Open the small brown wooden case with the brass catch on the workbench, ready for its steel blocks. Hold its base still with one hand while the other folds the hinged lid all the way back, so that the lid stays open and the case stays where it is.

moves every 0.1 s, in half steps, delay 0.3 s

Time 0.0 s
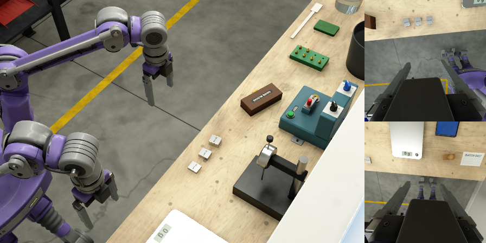C551 R443735381500600500441500419080e356717395 L476738477500600500441500419080e377701471

hold
R500494500e499494502 L500494500
R501480498e503486499 L500482500e501484498
R503462499e497458498 L503464499e501466498
R504446498e491436496 L502448497e499450497
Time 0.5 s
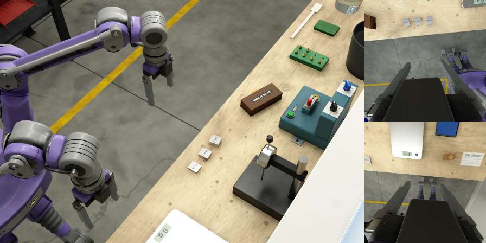C551 R443735381500600500441500419080e357718395 L476738477500600500441500419080e377701471

R505448496500500500500e482428498 L502448497500500500500e498448496
R502452497e473422497 L501452498e495448497
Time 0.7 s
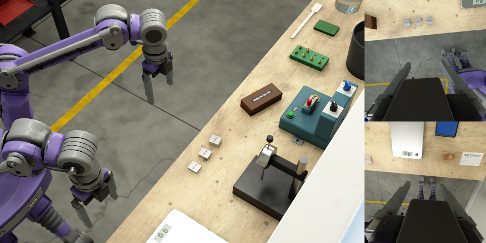C551 R443731381500600500441500419080e358715394 L476734477500600500441500419080e378698471

R500456500e466416497 L500458500498500499500e493448496
R500458500e466416497 L500460500e492446495
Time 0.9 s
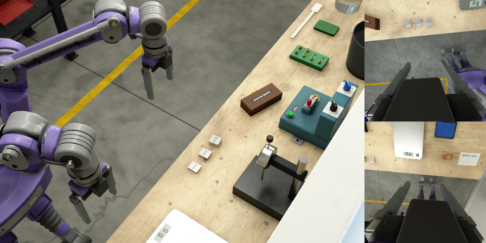C551 R444725381500600500441500419080e357708394 L476728476500600500441500419080e378692470

R502460501e466418497 L502460501e493446493
R500470500e463418497 L500468500502500501500e491448492
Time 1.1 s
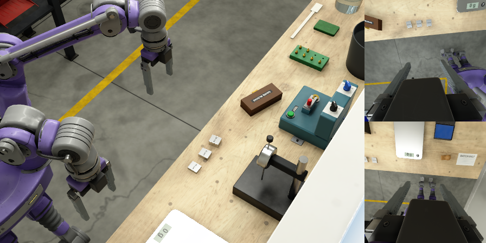C551 R444721380500600500441500419080e356704394 L476724476500600500441500419080e378690470

R496486502e463432497 L497486501e488458492
R496500502 L496500502502500501500
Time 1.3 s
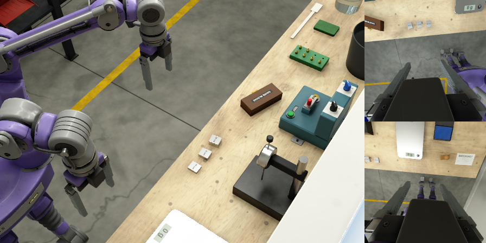C551 R444717381500600500441500419080e353695394 L476720476501600499441499419080e377684469

hold
hold
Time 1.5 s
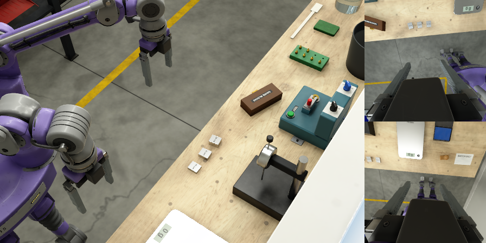C551 R444714381500600500441500419080e350687393 L476717476500600499441500419080e376678469

hold
hold
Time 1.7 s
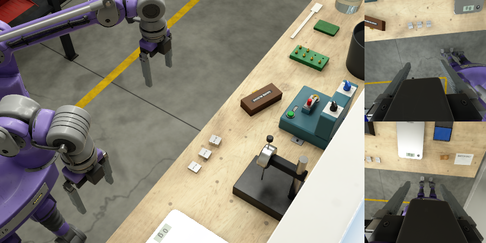C551 R444715380500600500441500419080e346682393 L476718476500600500441500419080e375675468

R520516520503500495460 L520512506496502495460
R534530551508500488460 L533528522492504490460
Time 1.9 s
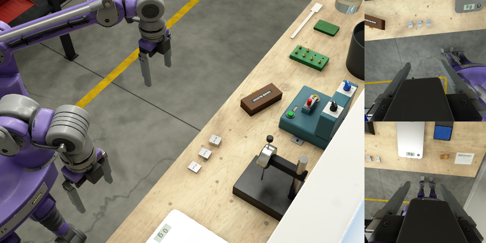C551 R442714382500600500441500419080e347683393 L475717477500600500441500419080e375676468

R540538577509502482460 L542538537489506488460
R544542586512502479460 L545542544488508485460
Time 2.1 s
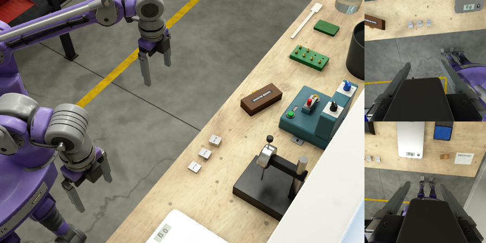C551 R444715382501600501441501419080e346682394 L477718477501600499441500419080e375676468

R546544590513502477468 L550544545488508485473
R547544588514500478500 L550542545487508484500
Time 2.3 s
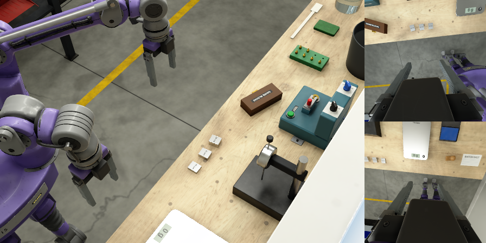C551 R449719390508600504441508420053e344681395 L481722481505600495439499421061e377676469

R546544590514500478500 L549540546487508484500
R545544592513502477500 L547542548489508483500
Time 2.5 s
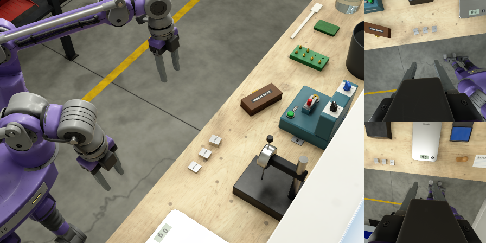C551 R453724400516598508441516421024e342681396 L486727486511599490437499423034e379676470

R542544592513502477500 L547540548489506483500
R543544591513502477500 L547540548487506484500
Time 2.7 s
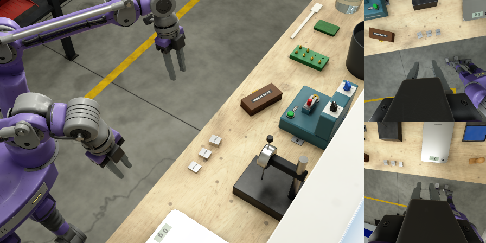C551 R459729409523596513443525422021e341680397 L491731490516598485434499425034e382677471

R543542591514502478500 L547540548487508484500
R543542591514500478500 L546540550488508485500
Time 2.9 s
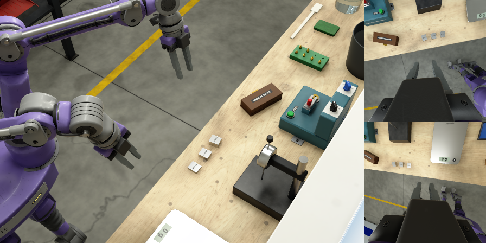C551 R463734419531593517445532423021e340680399 L496736496521596480432500426034e385678473

R541542591512500479500 L546538550488508485500
R541542591512502479500 L547538548487508484500
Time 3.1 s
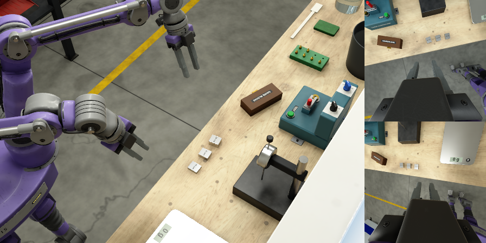C551 R468739429539590521447541425021e340680400 L501740501526593475430500428034e389679476

R543542591513502477500 L547540548488506482500
R544542589513500477500 L546540550488506482500
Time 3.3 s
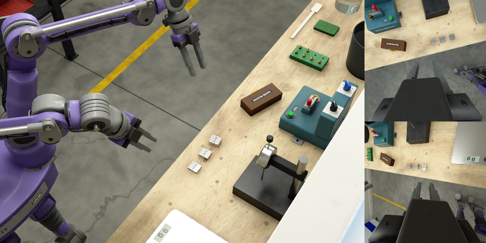C551 R472743439546585525451548427021e342680402 L506744506530590470428501430034e394681480

R544544589514500478500 L547538548488508485500
R544542589514502478500 L546540547488508485500
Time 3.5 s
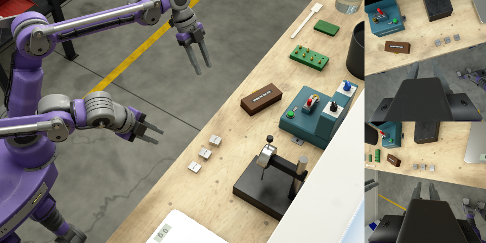C551 R477748448553580528454555430021e345682404 L511749511535587464426502432034e399683484

R546542587512502479500 L547542545487508484500
R546542587512500479500 L548542544487508484500
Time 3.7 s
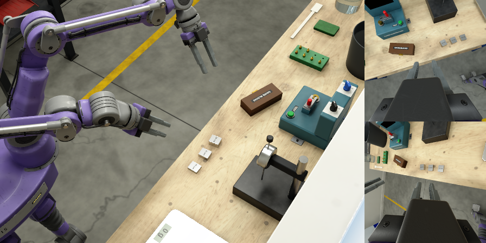C551 R482753458559574532459562433021e349683407 L517753516539583459425503434034e404687489

R548544587512500479500 L549542542488506485500
R552544585513502477500 L550544540488506485500
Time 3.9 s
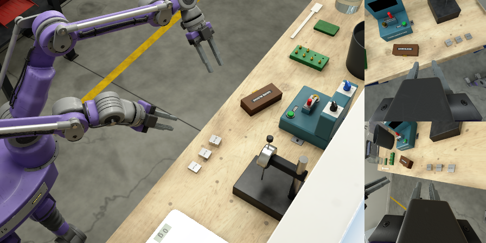C551 R485756465564569534462566436021e351685408 L520756520541580456423504436034e407689491

R553542583514502478500 L550546537487508484500
R554542581514500478500 L550548533487508484500
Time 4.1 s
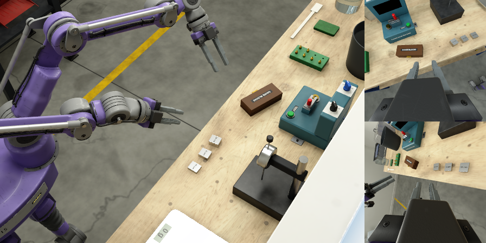C551 R490761474569563537468572438021e356688412 L525761525544575451422505438034e412694497

R558544576512500479500 L553550525487508484500
R563544572512502479500 L553552518488506482500
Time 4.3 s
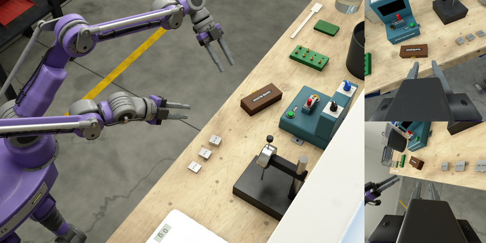C551 R496766483574555539473577442021e362693417 L531766529547570446421507440034e417701502

R569546567512502479500 L552554505489506483500
R568544561512500479500 L548552493488506485500
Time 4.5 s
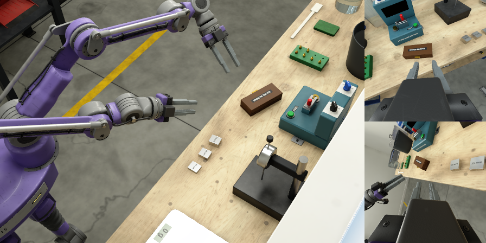C551 R504771494579545542481583447021e371703424 L538772532549563440419509442034e424713510

R559534546511500483500 L540542483489506488500
R543524529509502487500 L527530482492504490500
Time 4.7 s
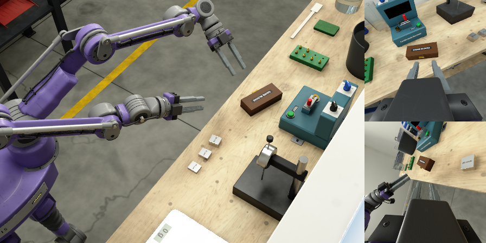C551 R511776501583537542487586450021e377713429 L543778533552557436418512444034e428722513

R523512513 L512514486
hold
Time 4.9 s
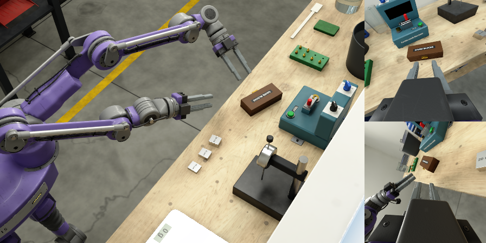C551 R516780506584531544492588453021e380719432 L547782532553553433418513445034e430727514

hold
R500500500 L500500500
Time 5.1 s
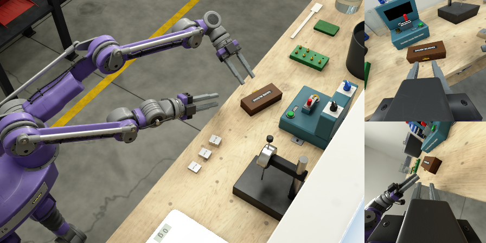C551 R521782508586526544495590456021e383728435 L549785530553550431417514446034e432733515

L503502499
L509512489500502500500
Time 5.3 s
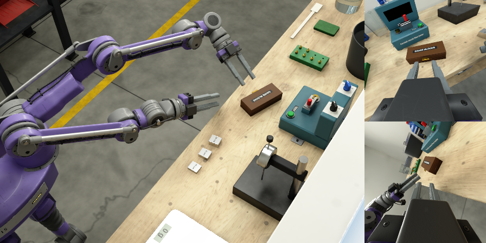C551 R520782508586526544495590456021e383728435 L549785530553550432417514446034e432733515

L516520479
L518522473500502500500
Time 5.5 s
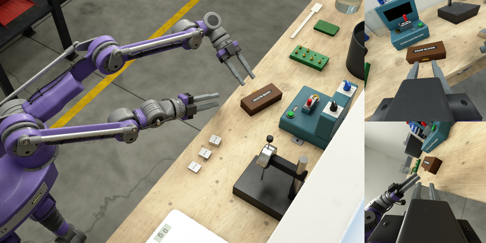C551 R521782508586526544495590456021e383728435 L549785530553550432417514446034e432733515

L518520473
L514516478
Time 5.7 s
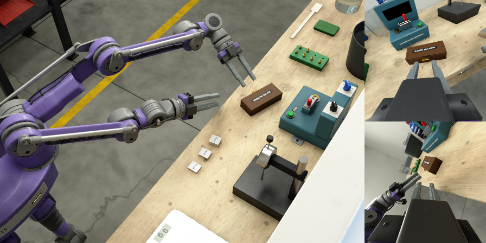C551 R521782508586526544495589456021e383728435 L551787528553550431417514446034e434735514

L512510486500500500497
L507504493500500500496
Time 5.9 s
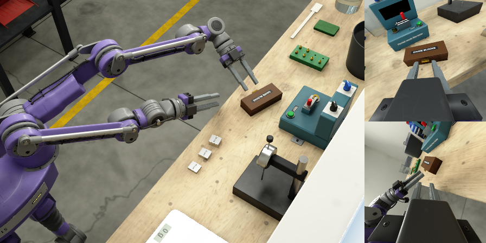C551 R521782508586526544495589456021e383728435 L553789525552550431417514447034e435736513

L503500495
L502500497500500500497
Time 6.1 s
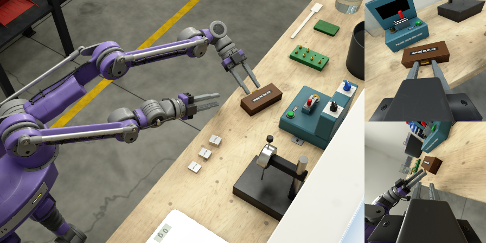C551 R521782508586526544495589456021e383728435 L554790524552550431417514447033e435737513

hold
L500500500500500500497
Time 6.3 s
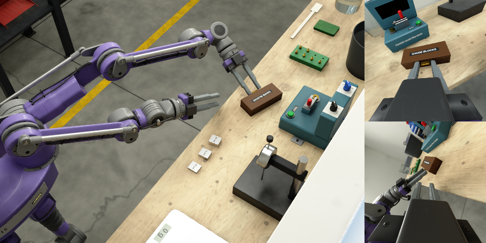C551 R521782508586526544495589456021e383728435 L554790523552550431416514447030e436738513

hold
L500500500500500500497
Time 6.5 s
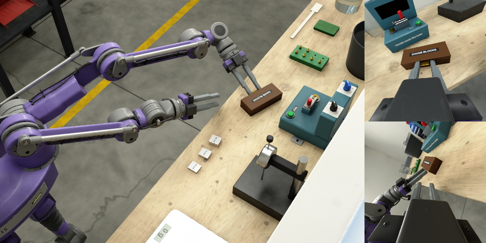C551 R521782508586526544495590456021e383728435 L555790523552550431416514447027e436738513

hold
hold
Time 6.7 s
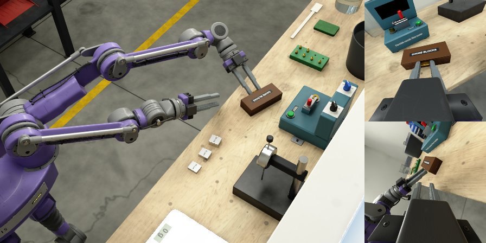C551 R521782508586526544495589456021e383728435 L555790523552550431416514447024e436738513

L500500500500500500496
L500500500500500500509
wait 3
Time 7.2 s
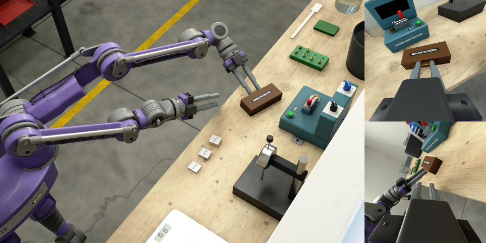C551 R521782508586526544495589456021e383728435 L555790523552550431416514447023e436738513

hold
hold
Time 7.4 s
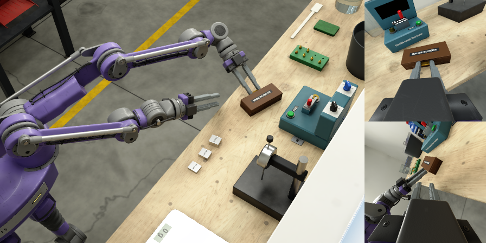C551 R521782508586526544495589456021e383728435 L555790523552550431416514447023e436738513

R501504506501500498500 L493498496
R505510511502500497500 L487498491
R516516513 L478498486
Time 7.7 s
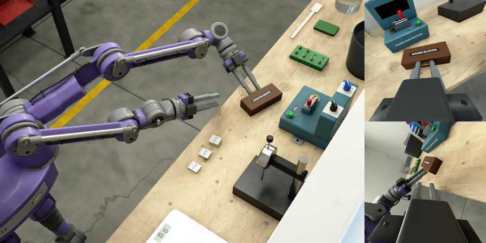C551 R521782508586526544495589456021e383728435 L555790523552550431416514447023e436738513

R524520511 L473500482
R528520509 L473500482
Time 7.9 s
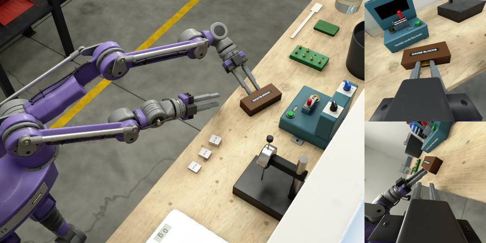C551 R521783509586525544496590456021e384730435 L553790522553550431417514447024e435735512

R528518509 L475500484
R522514507 L480500487
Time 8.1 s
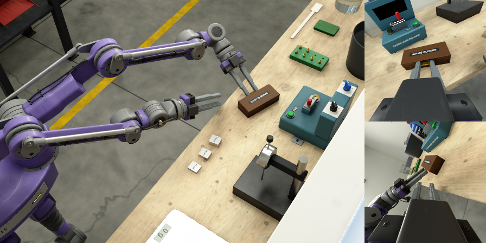C551 R524785511586524544497590456021e385735436 L550790520553549431417514447024e434730511

R514510504 L487500491
R508506503
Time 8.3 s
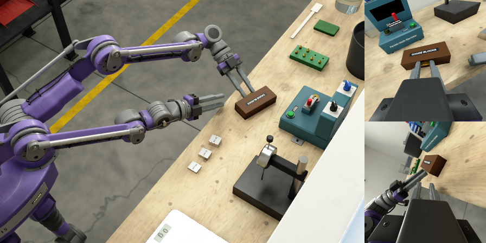C551 R527787512586525544497590457021e387740437 L548790519553550431417514447024e433726510

hold
hold
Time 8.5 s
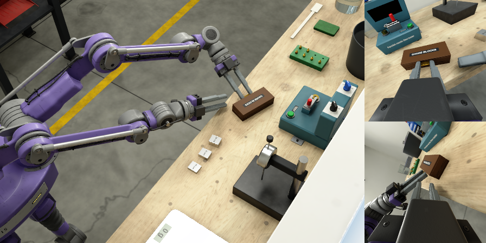C551 R528788512586525544497590456021e387744438 L546790518553550431417514447024e432724509

hold
R511504498
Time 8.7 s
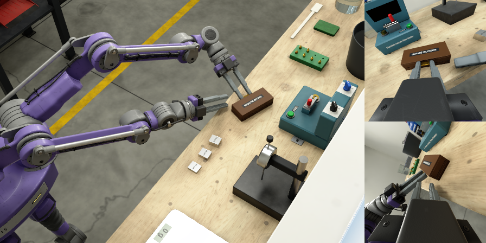C551 R529788512586525544497590456021e387745438 L546790517552550431416514447023e432724509

R521508497500498500500
R521508497
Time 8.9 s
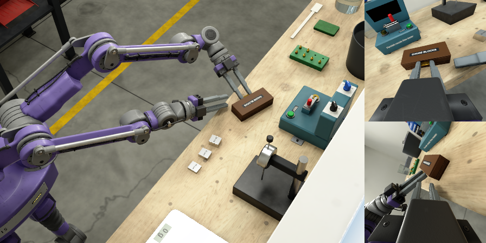C551 R529788512586524544497590456021e387745438 L546790517552550431416514447023e432724509

R511504498
R504500498 L500494500502500501500
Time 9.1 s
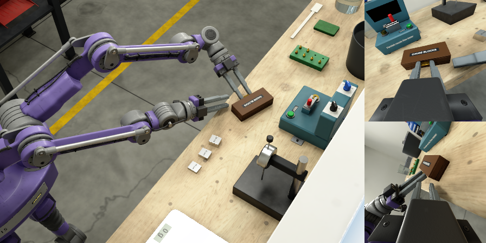C551 R531789512586525544497590456021e388749438 L546790517552550431417514447023e432724509

L501488498505500503500
R500498500 L501484496507502504500
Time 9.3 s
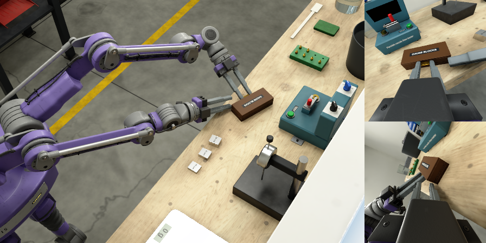C551 R532790512586525545497590456021e389751437 L546790517552550431416514447023e432724509

R500496500 L503484495505502503500
R500492500 L502488497503502502500
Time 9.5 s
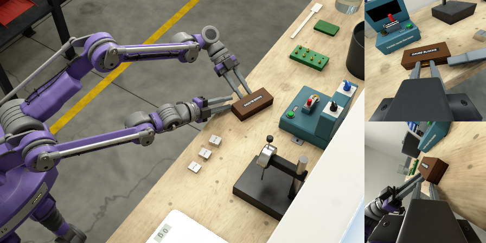C551 R532790512586525545497590456021e389752437 L546789517552551432416514447024e432723508

R501490498 L502492497
R503492495 L501494498500502500500
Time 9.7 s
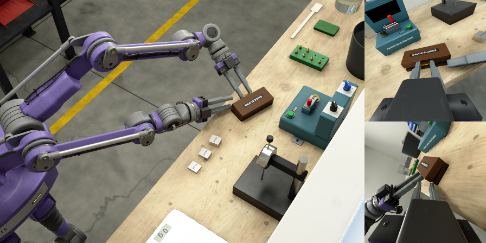C551 R532789512586524545497590456021e389751437 L546788517550554432416514448024e432722508

R505498492 L501496498
R504508493 L501496498
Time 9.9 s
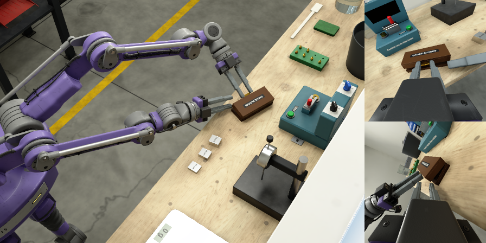C551 R533788511586524545497590456021e389751437 L547787516550554432415514449024e432722507

R501512498 L501494498
R500510500 L503488495499502502500
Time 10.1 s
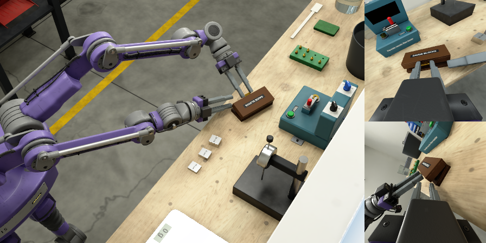C551 R533788511586525545497590456021e389751437 L547786516549554432415514449024e432722507

L505484492497504505500
L510480485493502510509
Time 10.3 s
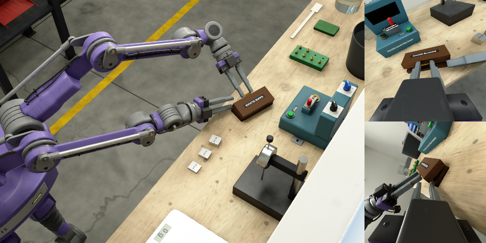C551 R533789510586524545497590457020e389751437 L547786516549554432415514449024e432722507

L514476478491498513500
L519474472493492514500
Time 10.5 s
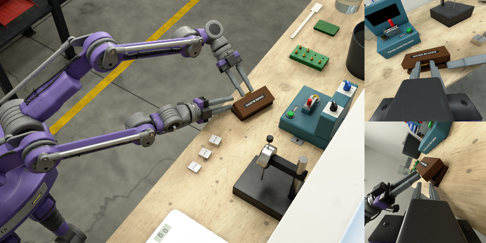C551 R533789510586524545498590457020e389752437 L547784515548555431414512450024e432723507

L521476468494488513500
R500506500499500502500 L522480467496486509500
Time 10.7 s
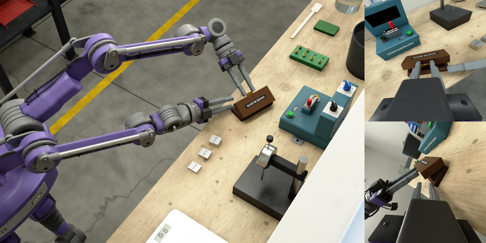C551 R533789510586524545498590457020e389752437 L549781513545555430414506450024e433724507

L522486467497486508500
L522492467499484504500
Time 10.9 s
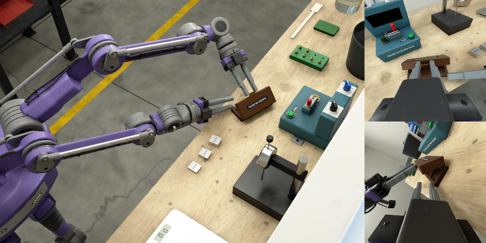C551 R533789510586523545498590457020e389752437 L551778510546556431416501446024e433723505

L523496469500484500500
L520500473502486497500
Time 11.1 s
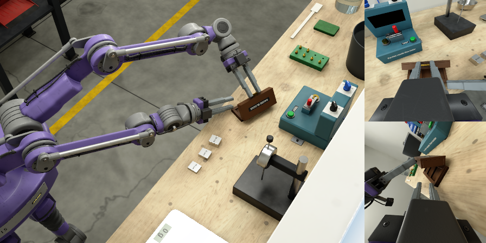C551 R533789510586523545498590456020e389752437 L553777507548556433419498441024e433720502

L516502479504490498500
L510502485504496498500
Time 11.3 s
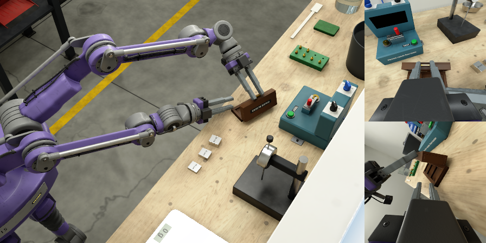C551 R533789510586523545498590456020e389752437 L555776503551557436423498437024e432718500

L508502488
L506502494501500498500
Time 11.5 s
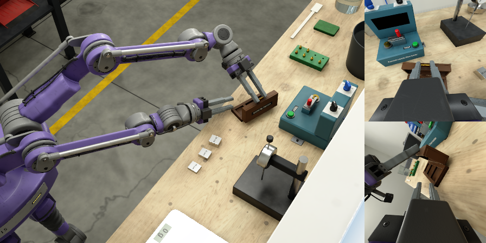C551 R533789510586523545498590456020e389752437 L557776501554557438425500434024e432716499

hold
hold
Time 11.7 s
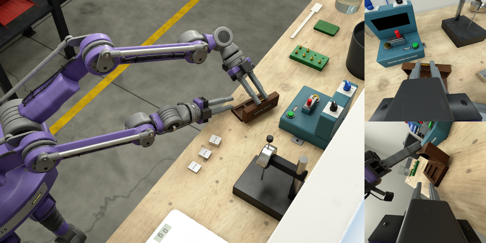C551 R533789510586523545498590456020e389752437 L558776499555557439425501434024e432715497

hold
hold
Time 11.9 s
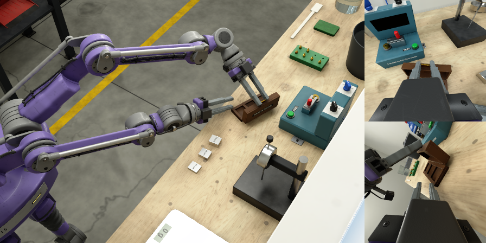C551 R533789510586523545498590456020e389752437 L558777499555557439425501434024e432715497

R500494500
R496478499501500503510
R482460495 L505500503
R468452491500500500519 L510500507
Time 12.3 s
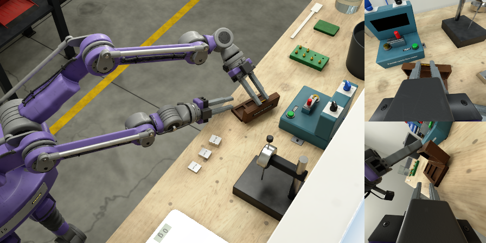C551 R533789510586524545498590456020e389752437 L558777499555557439425501434024e432715497

R454450486 L517500511
R443450484 L521500516
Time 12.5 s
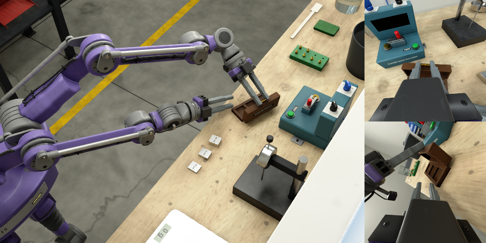C551 R533786510586524545497590457022e389749437 L558777499555557439425501433024e432715497

R437454483 L524500518
R442460483 L524500518
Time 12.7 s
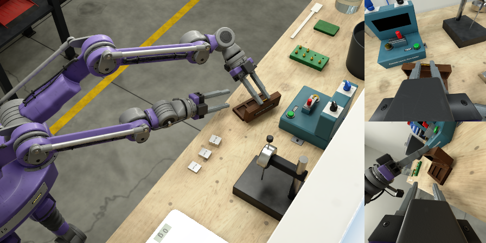C551 R527779508586524545498590456040e386734435 L560777501555557439425501434024e433718498

R454470486 L522500514
R466480490 L517500511
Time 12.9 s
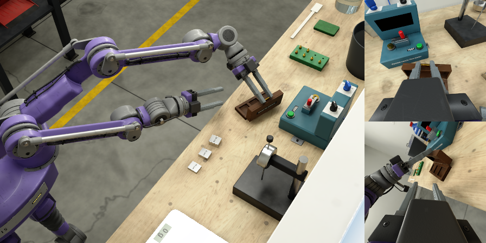C551 R520774507586524545498590456040e382723433 L563777502555557439425501434024e435721499

R478488493 L510500507
R488492497 L505500503
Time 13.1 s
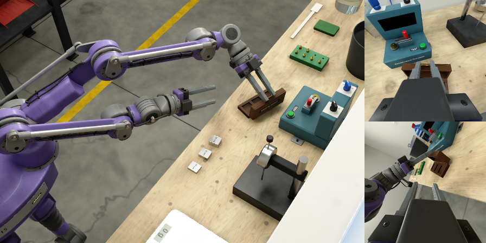C551 R516771505586524545498590456040e380719432 L565777504555557439425501434024e436724500

R496496499
hold
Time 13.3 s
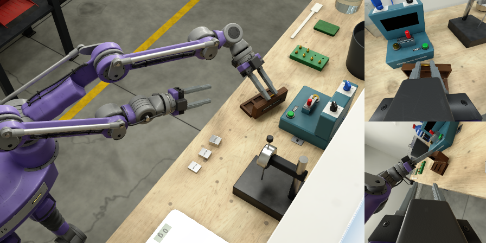C551 R512769504586524545498590456040e377714430 L566777505555557439425501434024e437728501

hold
L500502500500500500510
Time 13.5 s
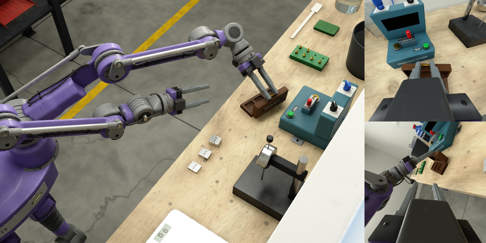C551 R512769504586524545497590456040e376713430 L567777505555557439425501433024e438728501

hold
hold
hold
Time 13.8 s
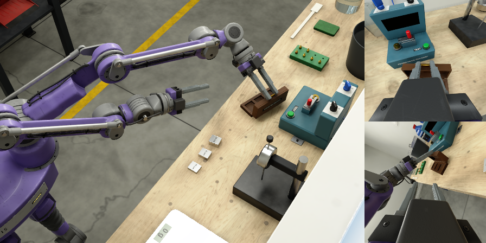C551 R512769504586524545497590456040e376713430 L567777505555557439425501433024e438728501

L497490505500500500516
L487476516
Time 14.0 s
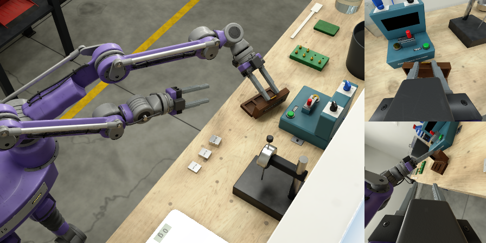C551 R512769504586524545497590456040e376713430 L567777505555557439425501433034e438728501

R498500499 L473458530
L456440545
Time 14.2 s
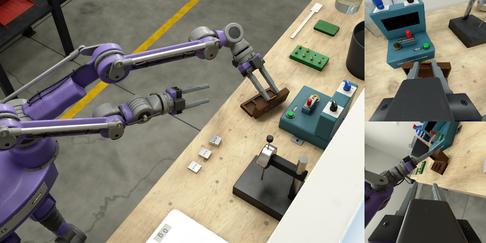C551 R512769504586524545497590456040e376713430 L566777505555557439425501433041e437728501

L449434555
L452438552
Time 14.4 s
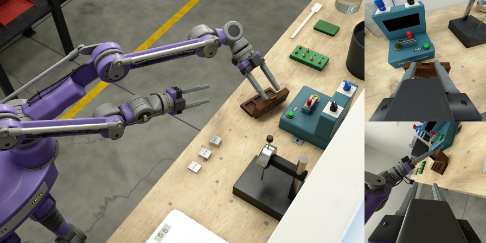C551 R512769504586524545497590456040e376713430 L565774507555557439425501433050e436725502

L466458537
L483480518
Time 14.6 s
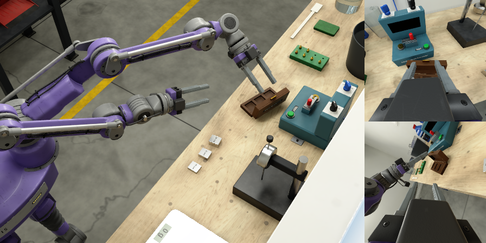C551 R512769504586524545498590456040e376713430 L560767513555557439425502433050e432720504

hold
hold
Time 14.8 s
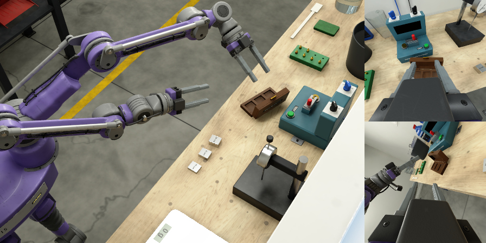C551 R512769504586524545498590456040e376713430 L555760518555557439425502433050e430717505

hold
hold
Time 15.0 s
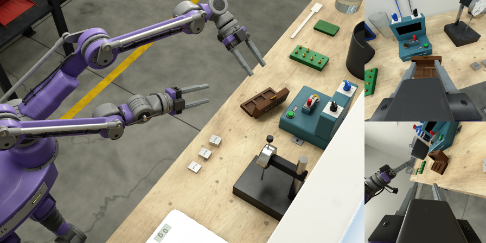C551 R512769504586524545498590456040e376713430 L554759519555557439425502433050e429716505

hold
hold
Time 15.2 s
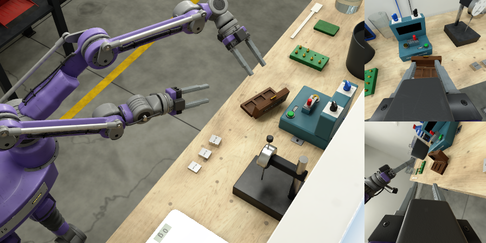C551 R512769504586524545497590456040e376713430 L554759519555557439425501433050e429716505

hold
hold
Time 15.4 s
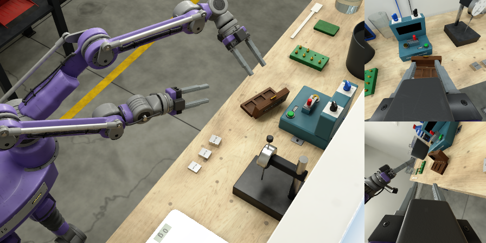C551 R512769504586524545498590456040e376713430 L554759519555557439425501433050e429716505

hold
hold
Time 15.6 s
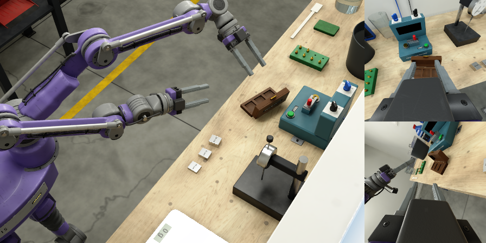C551 R512769504586524545497590456040e376713430 L554759519555557439425501433050e429716505

hold
hold
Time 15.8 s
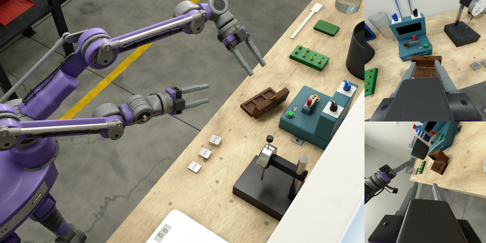C551 R512769504586524545497590456040e376713430 L554759519555557439425501433050e429716505

done
